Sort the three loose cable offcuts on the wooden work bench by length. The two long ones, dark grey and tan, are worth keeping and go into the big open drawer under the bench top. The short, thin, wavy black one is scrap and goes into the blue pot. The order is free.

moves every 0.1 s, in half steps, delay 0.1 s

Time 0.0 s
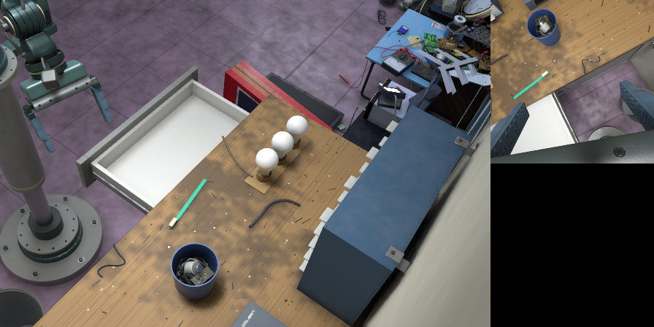C552 R437693412534587465422505437110

hold
R504516495501504498500
R510542486500510494494
R515572475498510491500
R520590466492508491475
R523600463488504490500
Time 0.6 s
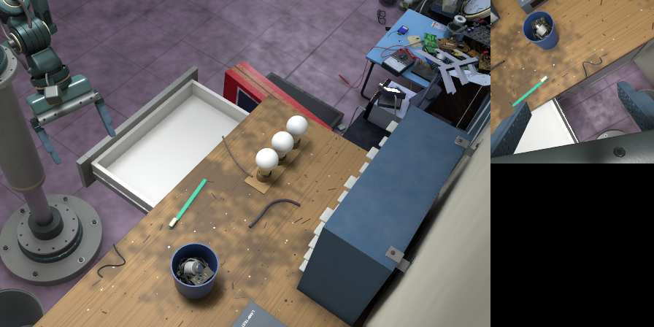C552 R440705407536585462419508442083

R525602463484502491471
R523602463484500491500
R523604463481498493471
R524604461479498492500
R523604463479498494491
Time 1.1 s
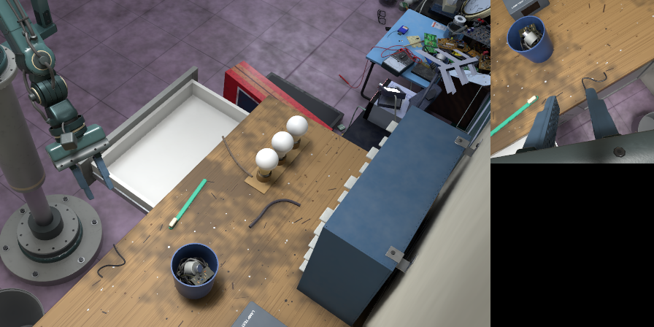C552 R446730398541576450420505441029

R523602463481498495500
R523604465483500495500
R522602467485500494500
R521598471489500495500
R515584475
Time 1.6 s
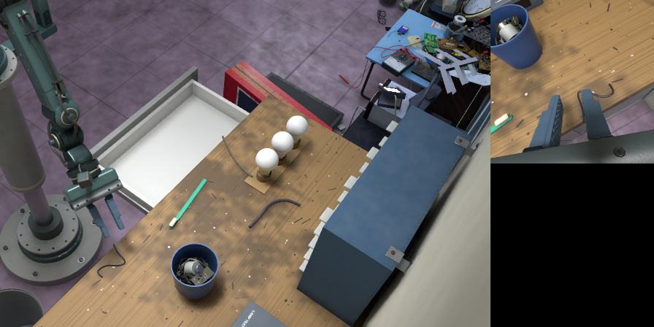C552 R451755390545567441420501440024

R509564484496502499500
R505540491
R503518497
hold
hold
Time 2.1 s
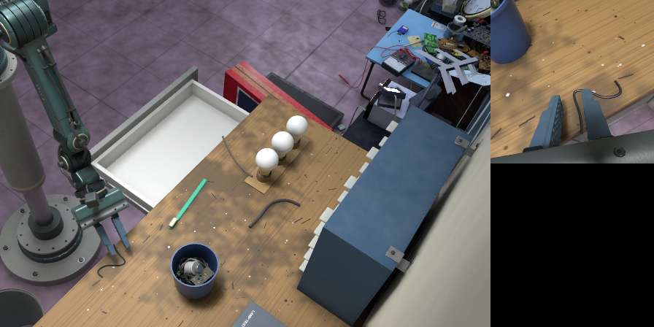C552 R453764387545566439420500441024

hold
R498502499
R496508499
R496512499
R498512499
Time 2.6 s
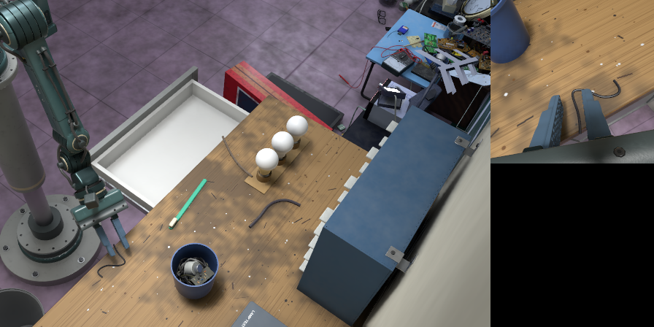C552 R452766387544566440420500441024

R500512500
R500512500
R500512500
R500512500
R500512500
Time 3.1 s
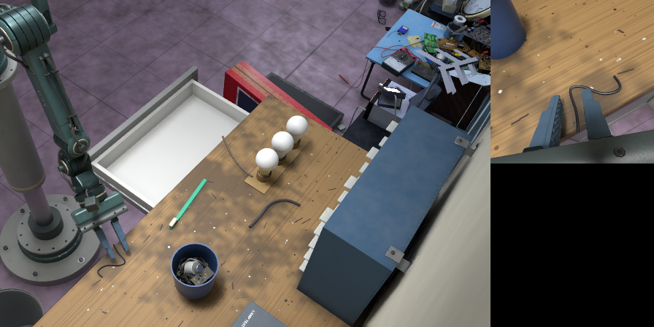C552 R452768387545566440420500441024

R500512500
R500512500
R500500500
hold
hold
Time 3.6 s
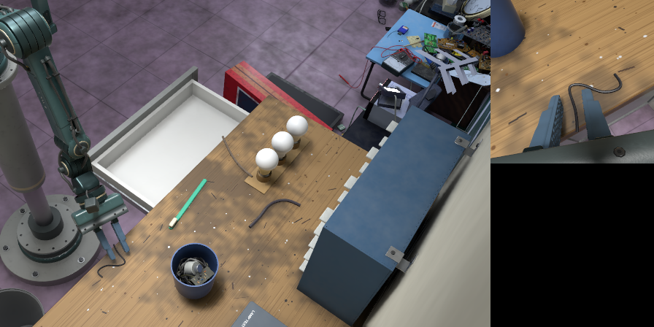C552 R452769387545566440420500441024

hold
hold
hold
R500500500500500500476
hold
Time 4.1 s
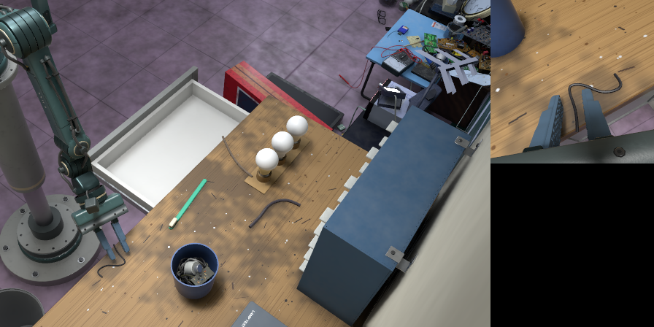C552 R452769387545566440420500441024

hold
hold
hold
hold
R500496500
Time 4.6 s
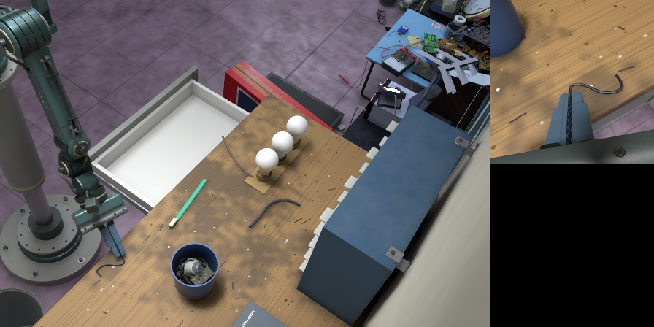C552 R452769387545566440420500441002

R500482500
R500464500
R500446500
R500440500
R500458500
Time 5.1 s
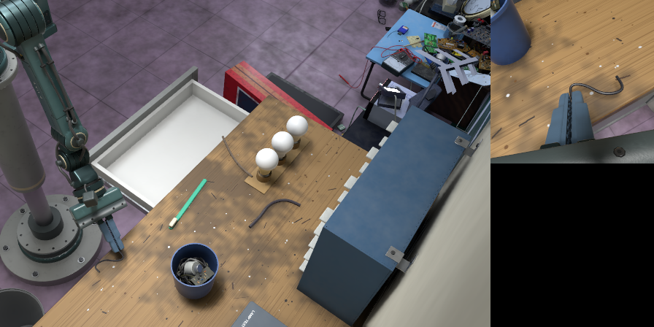C552 R452760387545566440420500441002

hold
hold
R504496499
R516476496
R536454491
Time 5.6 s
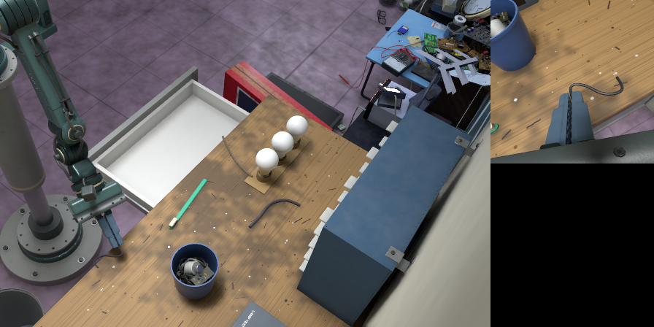C552 R453757387545566440420500441002

R562444487500498500500
R587450481
R602458479
R610466477
R610472477
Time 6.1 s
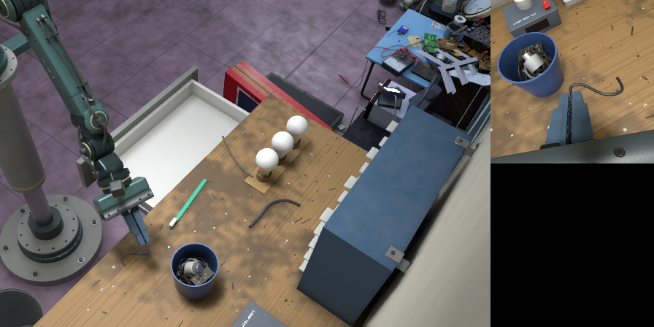C552 R473745383545566440420500440002

R613478476
R609486477
R602496479500498500500
R582506484
R557514489
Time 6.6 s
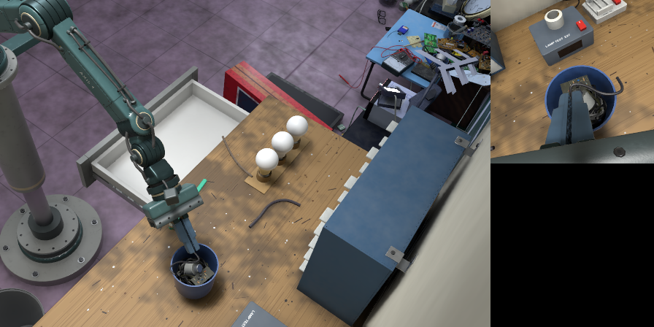C552 R498743378545567441420500439002

R529512494
hold
hold
R500500500
hold
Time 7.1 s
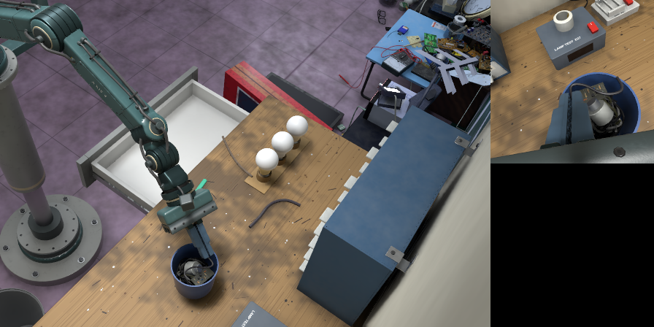C552 R502744377545566440420500439002

R500504500
R498510501
R498514501
R498516501
R500514500
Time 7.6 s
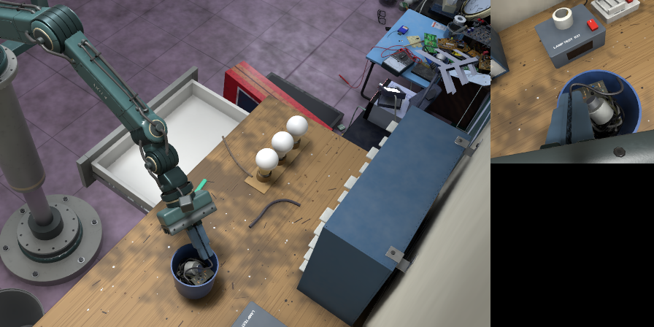C552 R501747377545566440421500439002

R500512500
R500506500500500500511
hold
hold
hold
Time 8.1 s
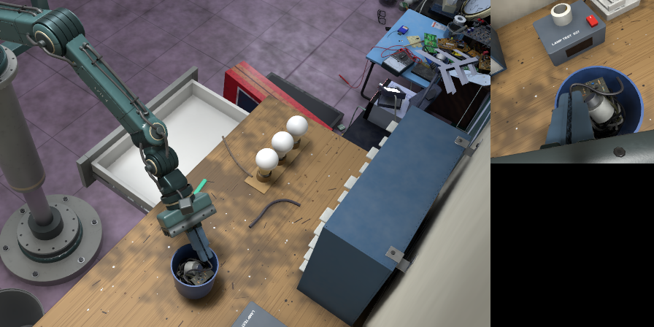C552 R501748377545566440420500439006

hold
hold
hold
hold
R504488516
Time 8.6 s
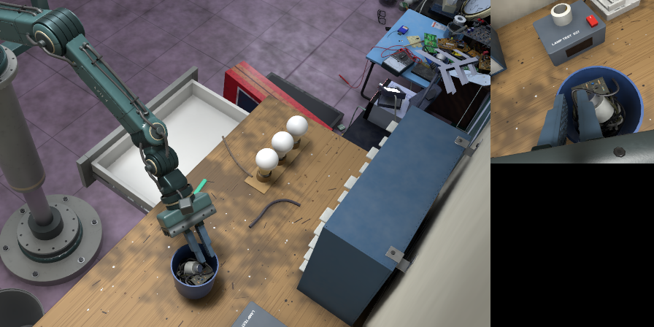C552 R501748377545566440420500439013

R510478538
R518478570
R520492591498498499504
R524506607
R524514611499498498508
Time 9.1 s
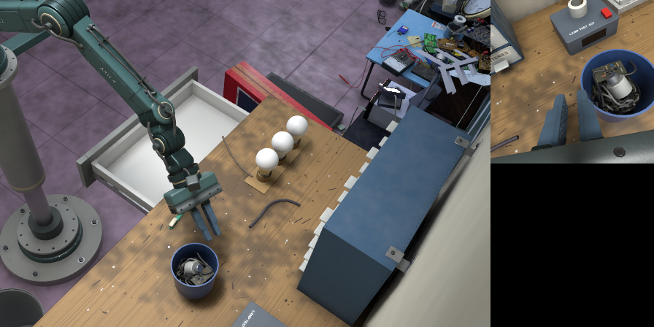C552 R505745394546566440421500439013

R526520613499498498500
R524522611498496499509
R526526612
R525528609500498500504
R524532611501498498500
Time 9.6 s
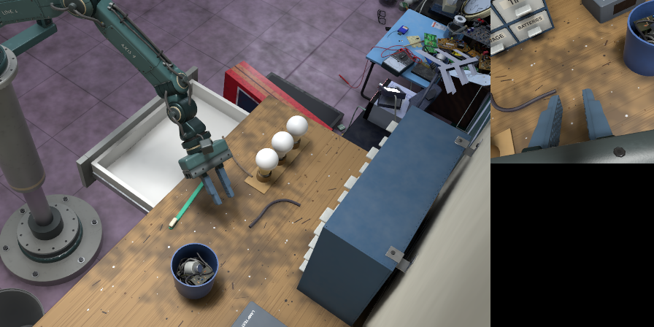C552 R511751421548565441422500437030

R523532610499496498500
R526534607
R526538607
R525540603500498500500
R519540593
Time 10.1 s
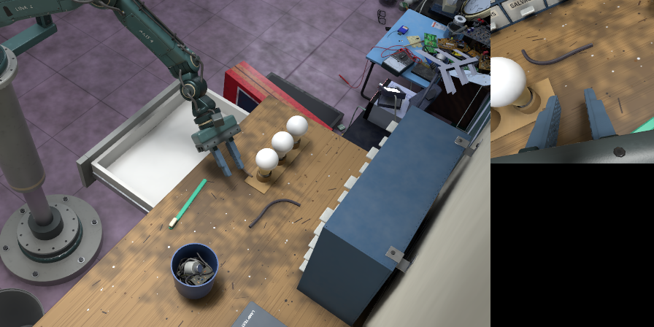C552 R517759447550564441424500435030

R515538571
R511532549
R505520524
hold
hold
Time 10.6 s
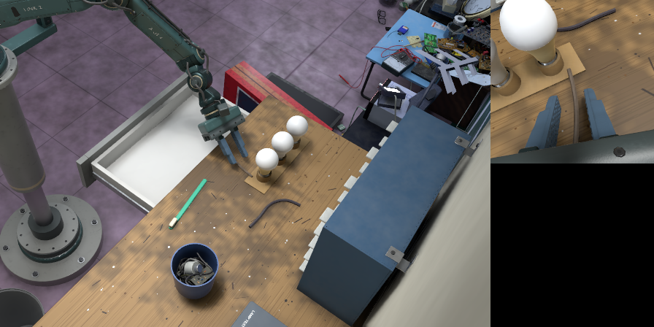C552 R519766458550564442424500435030

hold
hold
R499510498
R499520498
R499522498
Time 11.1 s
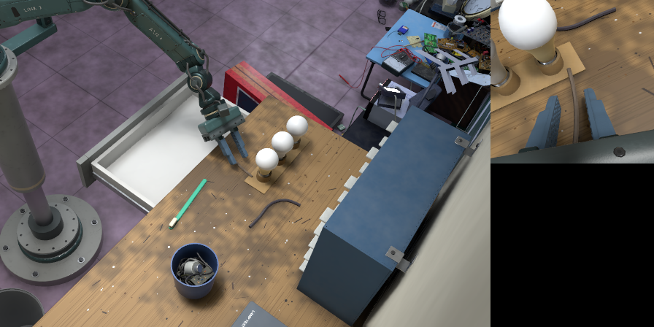C552 R519767458550564442424500435030

R500514500
hold
hold
hold
R500500500500500500470
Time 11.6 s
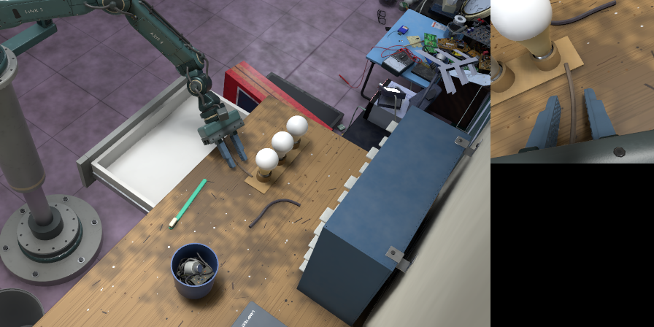C552 R519769458550564442424500435030

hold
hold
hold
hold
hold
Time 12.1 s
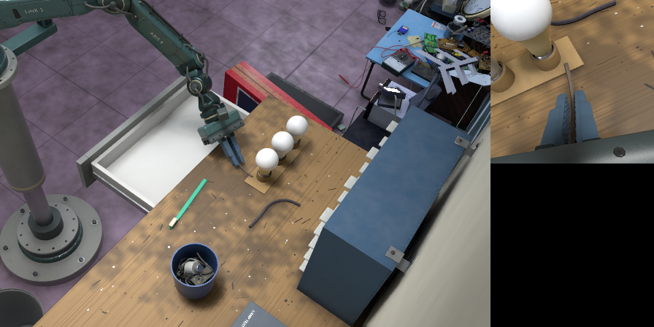C552 R519769458550564442424500435006

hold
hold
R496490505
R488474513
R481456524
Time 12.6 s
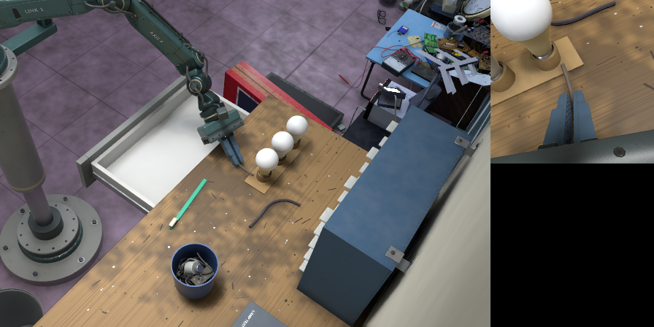C552 R518767459550564442424500435005

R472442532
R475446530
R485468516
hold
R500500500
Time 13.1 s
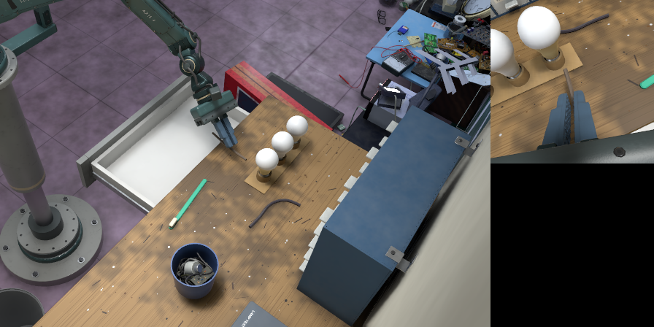C552 R514758464550564442424500435000

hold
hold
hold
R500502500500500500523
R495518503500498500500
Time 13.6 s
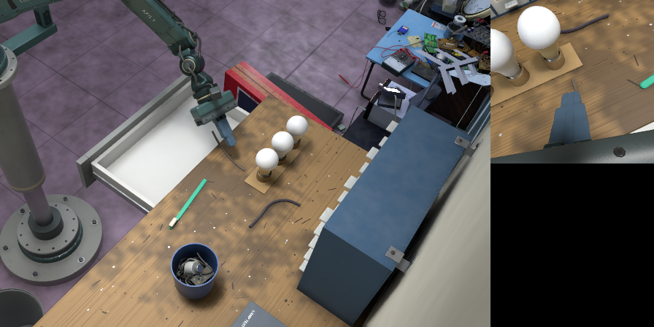C552 R514758464550564442424500435000

R491534504502496501530
R488542505501496502500
R491534504
R493522504500498500500
R496510501500498500500
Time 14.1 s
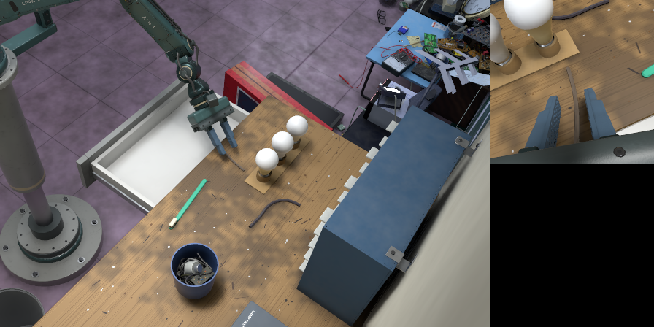C552 R512765464551565443426500433030

hold
hold
hold
hold
hold
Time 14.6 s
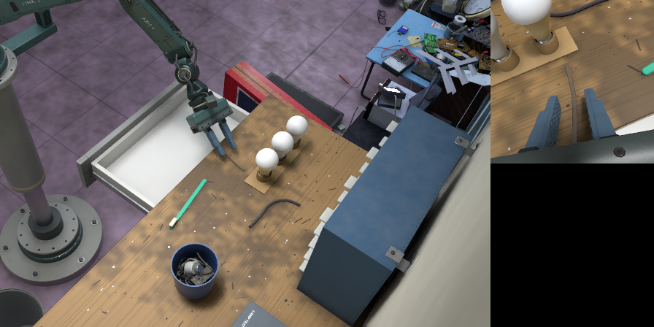C552 R512766464551565443426500433030

R502510501
R502518501
R501522502
R501514502
R500508500
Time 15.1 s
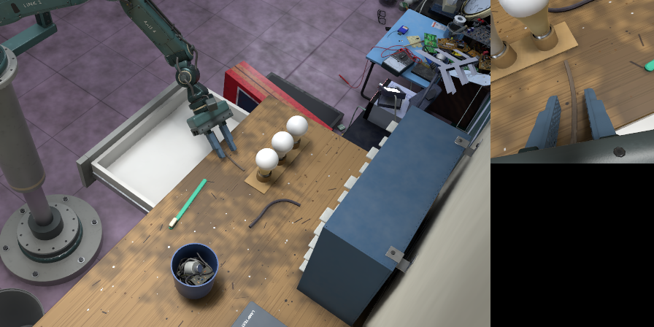C552 R512769465551565443426500433030

R500502500
hold
R500500500500500500470
hold
hold
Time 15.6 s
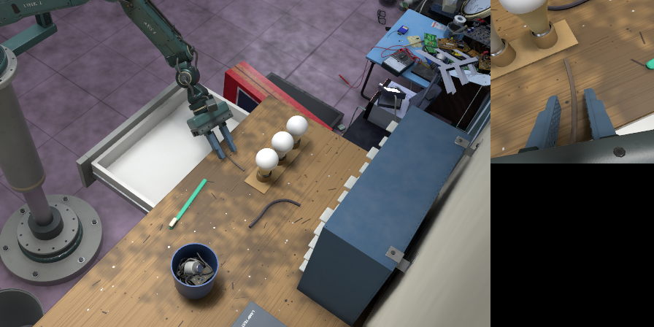C552 R512769465551564443426500433018

hold
hold
hold
R500498500
R498484501
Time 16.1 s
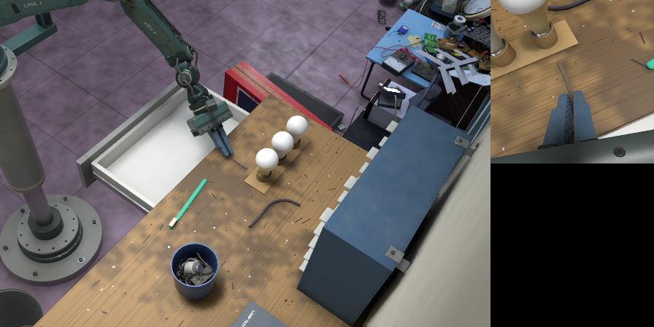C552 R512769465551564443426500433006

R493466504
R490446507
R487440509
R490456505
hold
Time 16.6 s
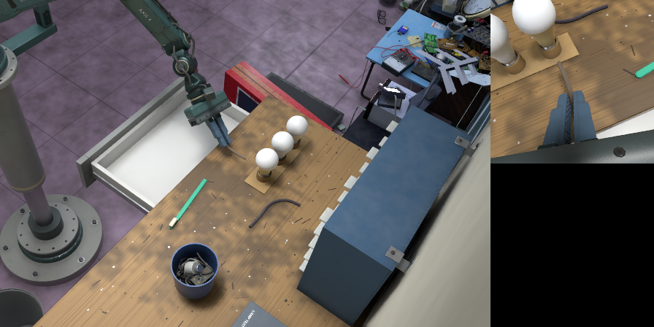C552 R510758466552564444426500433006

hold
hold
R474498511502494501500
R445498526501488502500
R416500538503480503500
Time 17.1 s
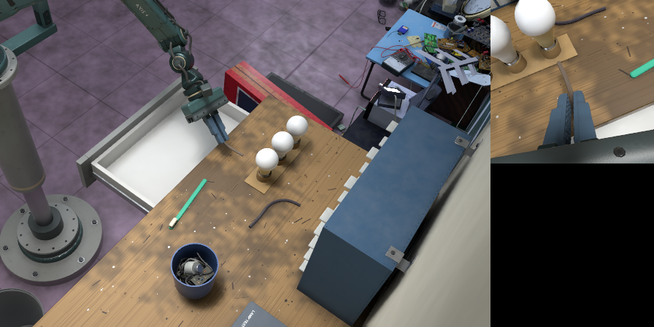C552 R505758468553565446429500430006

R404510545503474505500
R401526549505466505500
R405546548505464505500
R422572540504462507500
R445592534504462507500
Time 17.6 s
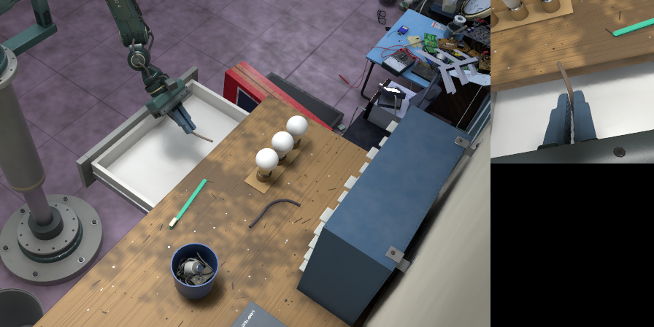C552 R483766479563569464450500414006

R477606523504464507500
R501612513503468505500
R517608505503474505500
R525592499501482502500
R524566496501490502500
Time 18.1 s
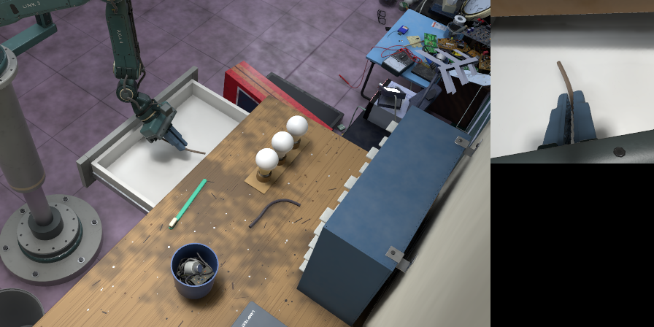C552 R482791482566572481472500404006

R518544495500496500516
R511522497
R504510499500500500500
hold
hold
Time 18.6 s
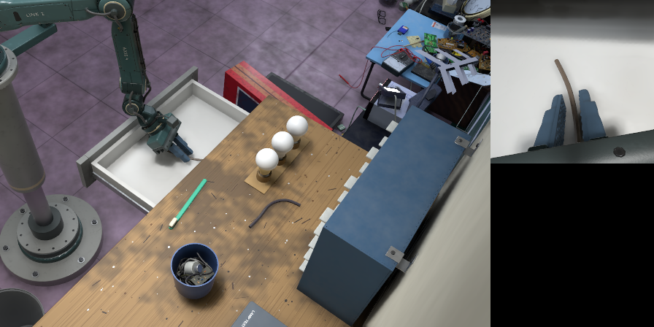C552 R485797482567572482474500403022

hold
hold
hold
hold
R503468497523522494500
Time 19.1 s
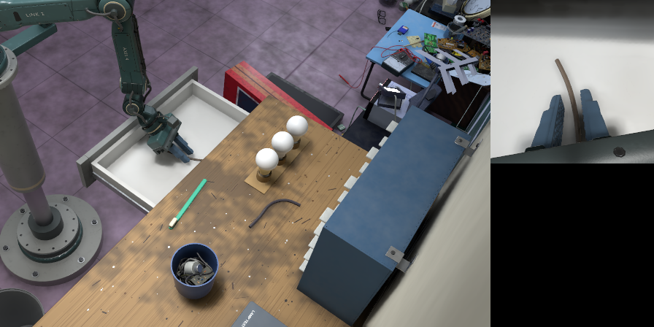C552 R485797482566573482474500404022

R507438491546544486500
R513416483568566480500
R515418477581576477500
R520424473588582477500
R523432469592584476503
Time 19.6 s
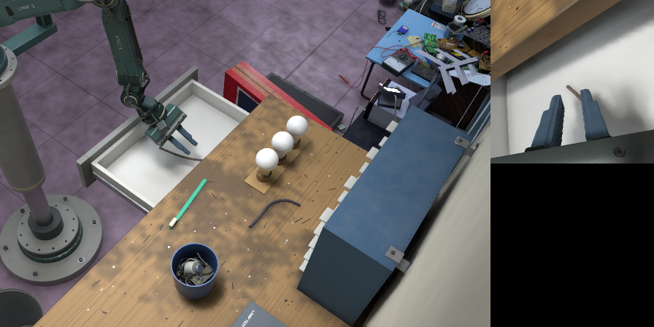C552 R488780478569571486436551443022

R528440466593584479500
R527446464593582479504
R529450465595580481500
R529454465594580483506
R529458463598580486500
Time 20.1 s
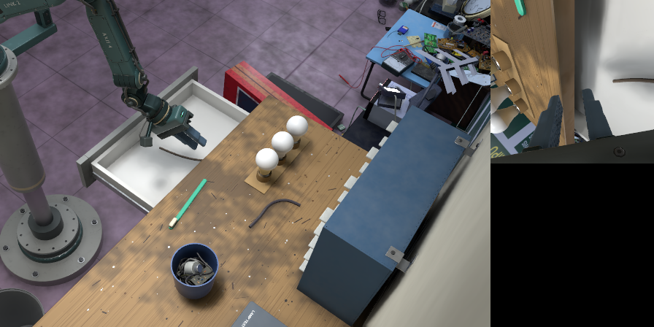C552 R495767469573568492441569542028

R529462465596578486500
R529464463595576488500
R531466463595574490503
R531470463594572491500
R531472463595572494500
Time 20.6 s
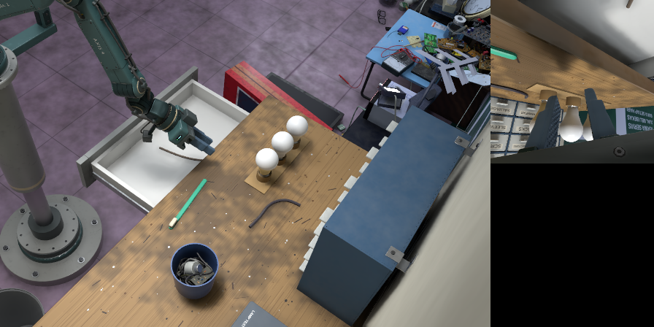C552 R502758460576565498494510599031

R531476463595570494500
R532476461595570496503
R531480463592566497500
R534480462592564499500
R533484464589562501500
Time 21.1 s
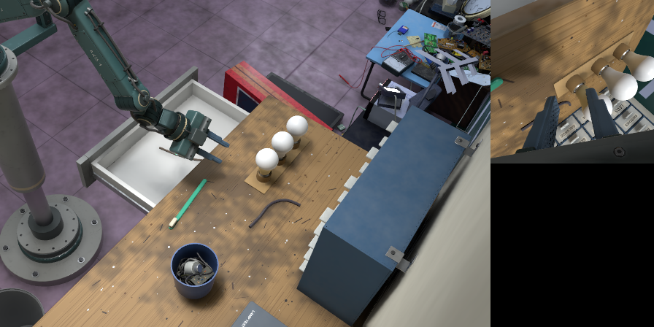C552 R510753451578562504545440566034

R536484462591562503500
R536488462591562503503
R538490461590560505500
R540492462588560504500
R541496460588558506500
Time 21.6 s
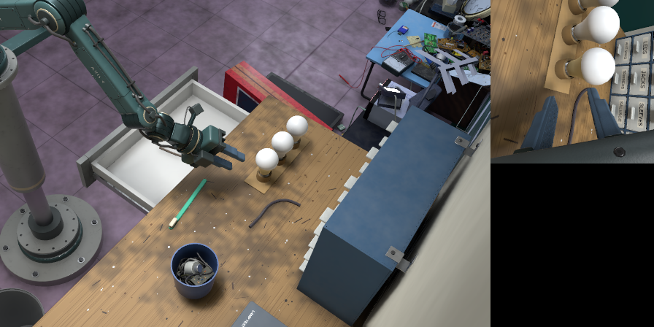C552 R519750442580560510561422482037

R544502463587556508500
R545506461585554510500
R548514464582552511500
R550522464580550510500
R550532471572546510500
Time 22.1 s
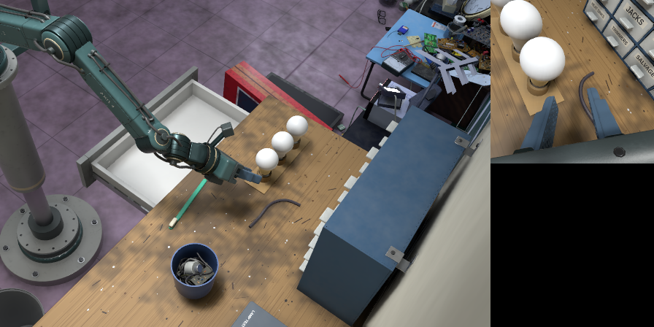C552 R530752433580558515542465416037

R548540476558536508500
R547546482546528507500
R541550487534522504500
R535546493520512502500
R527538499
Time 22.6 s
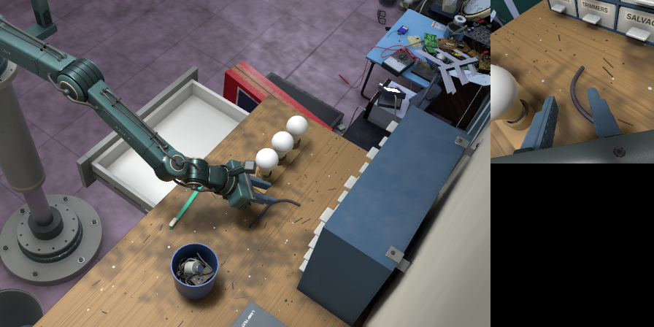C552 R540763429581556518522500403037

R515522500
hold
hold
hold
R500508500
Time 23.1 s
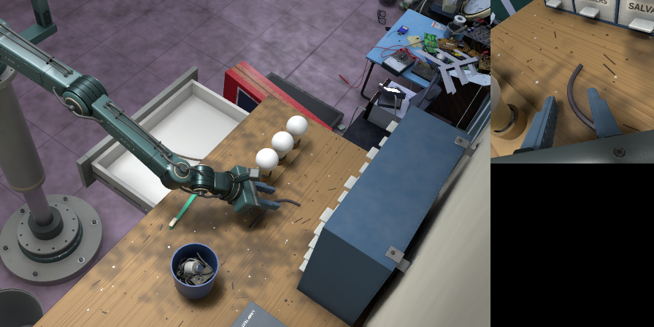C552 R542766429581556519522500403037

R500518500
R499520502
R502514501
R502506501
hold
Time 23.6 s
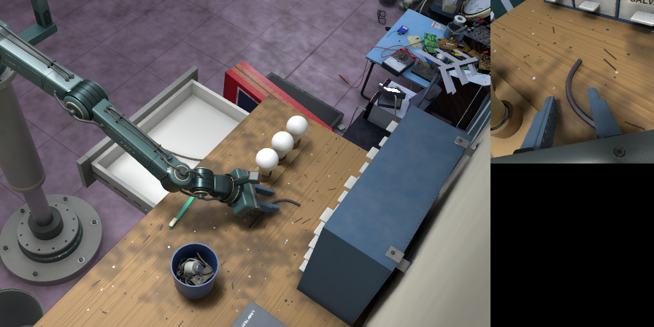C552 R543769429581556519522500402037

hold
R500500500500502500463
hold
hold
hold
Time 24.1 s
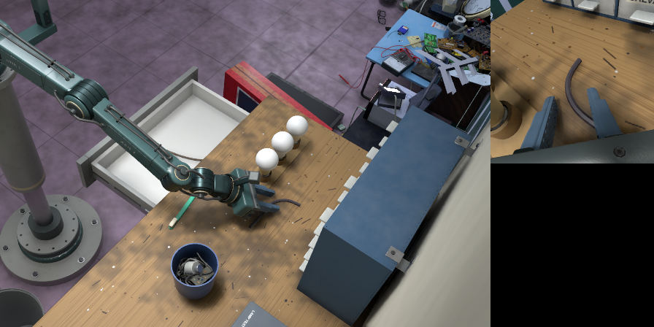C552 R542769429581556518521500402018

hold
hold
R498494501
R495478505
R491456508
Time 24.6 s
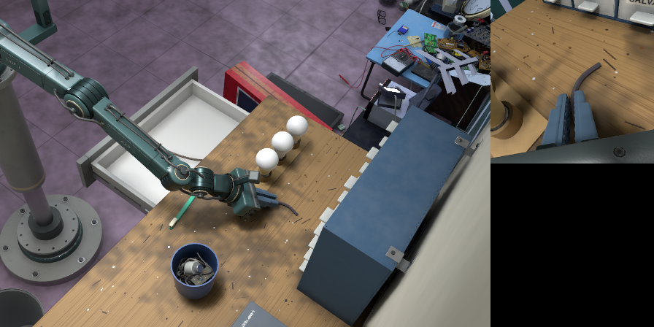C552 R542767430581556518521500402008

R490440512
R490446512
R494468507
hold
hold
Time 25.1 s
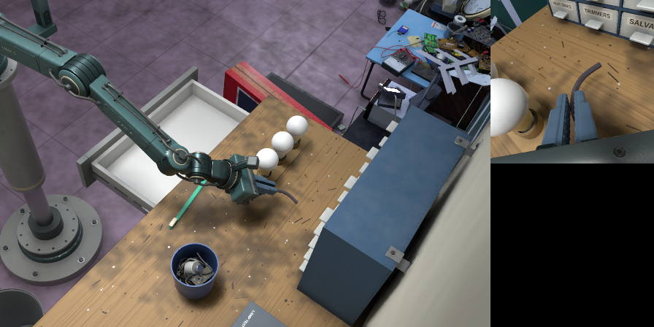C552 R540758431581556518521500402008

hold
R485474500500498500500
R470450504499496502500
R451430511499494502500
R439432524499494502500
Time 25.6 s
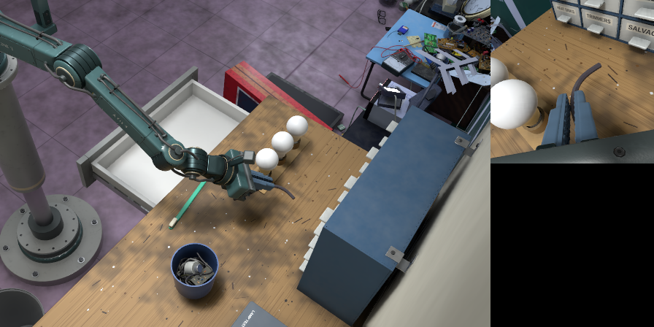C552 R535750432580556519523500403008

R428436540499494502500
R421448559499492502500
R418466574499490502500
R418480585499488502500
R421496594499488502500
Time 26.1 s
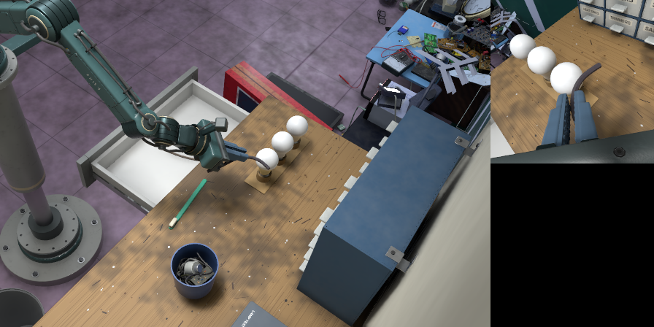C552 R517739446578557524530500405008

R427510596499488504500
R432526599501488504500
R439536597501488502500
R445548597499488502500
R451556598499488502500
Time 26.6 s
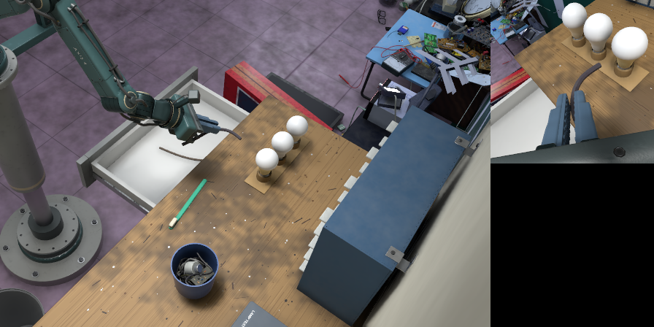C552 R500745470575559531539500408007

R461566593499488504500
R468572591499488504500
R478582585499490502500
R485588581499490502500
R496594574499490502500
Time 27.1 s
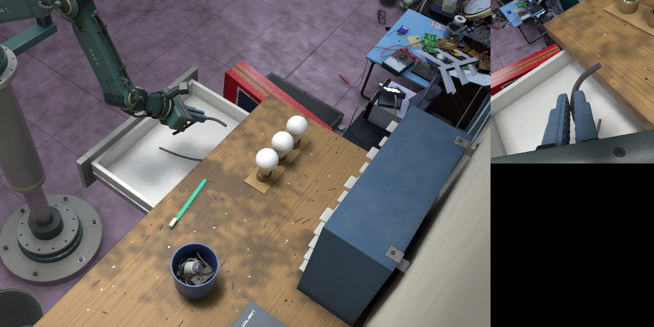C552 R493763491570561537547500412007

R503598570499492502500
R512602560499492502500
R521602552
R526594541500496500500
R526584532
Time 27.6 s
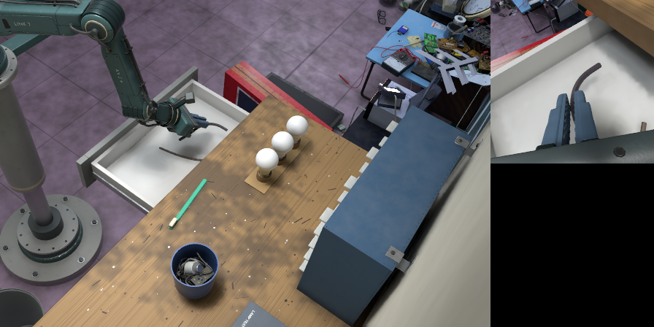C552 R497787505567562541552500415007

R521562521
R515540513500500500515
R509520507
hold
hold
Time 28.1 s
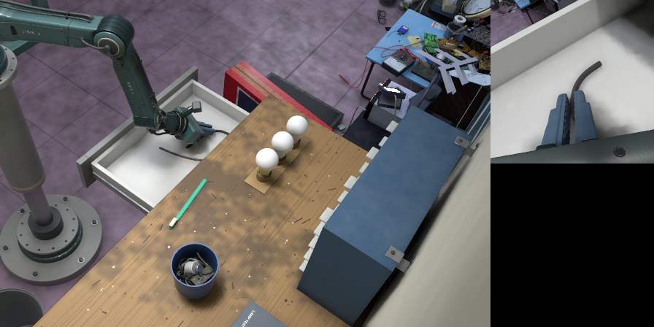C552 R500796509567561542552500415009

hold
hold
hold
hold
hold
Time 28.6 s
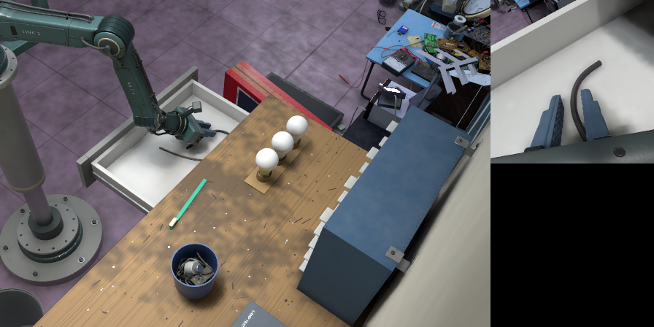C552 R500797509567561541552500415022

R497468497
R495432496500500500531
R493398494
R490386493500500500540
R488378492500500500540
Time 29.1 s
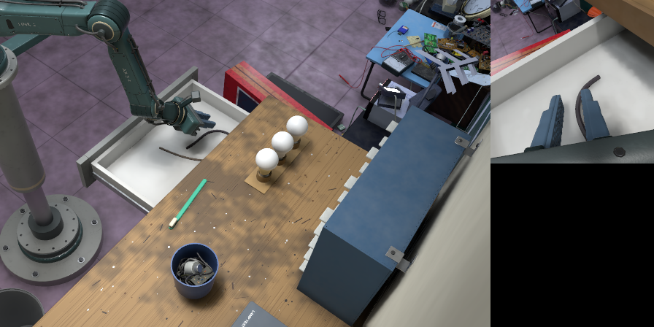C552 R499780507567561541552500415035

R486376492500500500540
R487388494
R489410495
R493446496
hold
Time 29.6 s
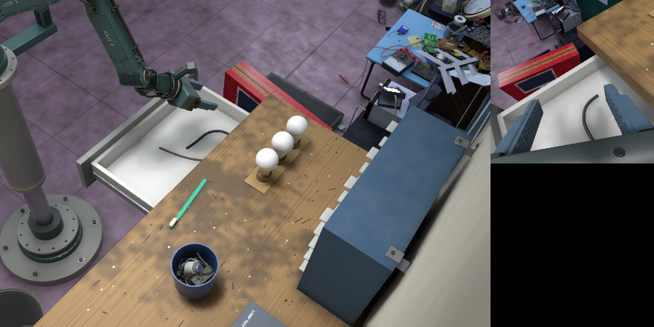C552 R496756506567561541552500415075

hold
hold
hold
hold
hold
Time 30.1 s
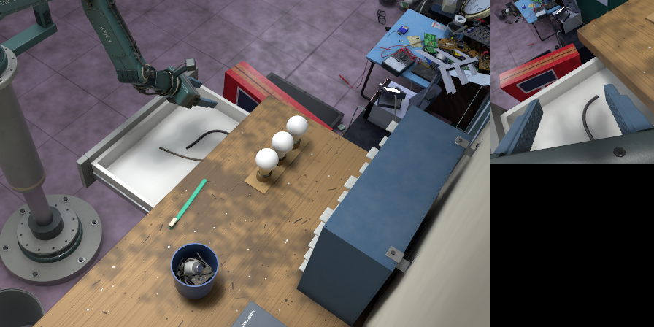C552 R496756506567561541552500415075

hold
hold
hold
hold
hold
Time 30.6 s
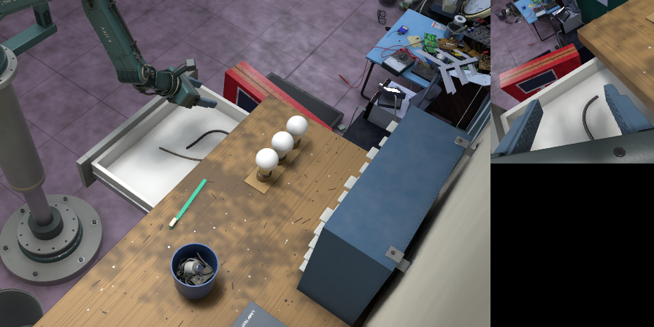C552 R496756506567561541552500415075

hold
hold
hold
hold
hold
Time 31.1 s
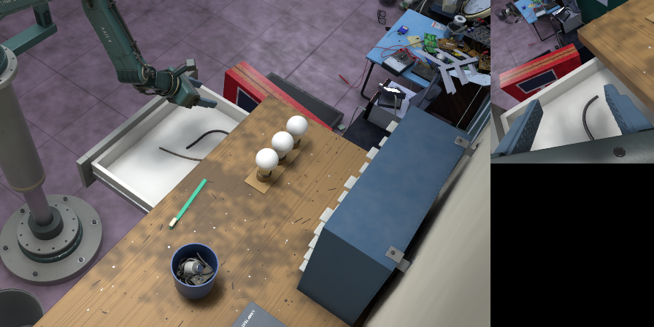C552 R496756506567561541552500415075

done
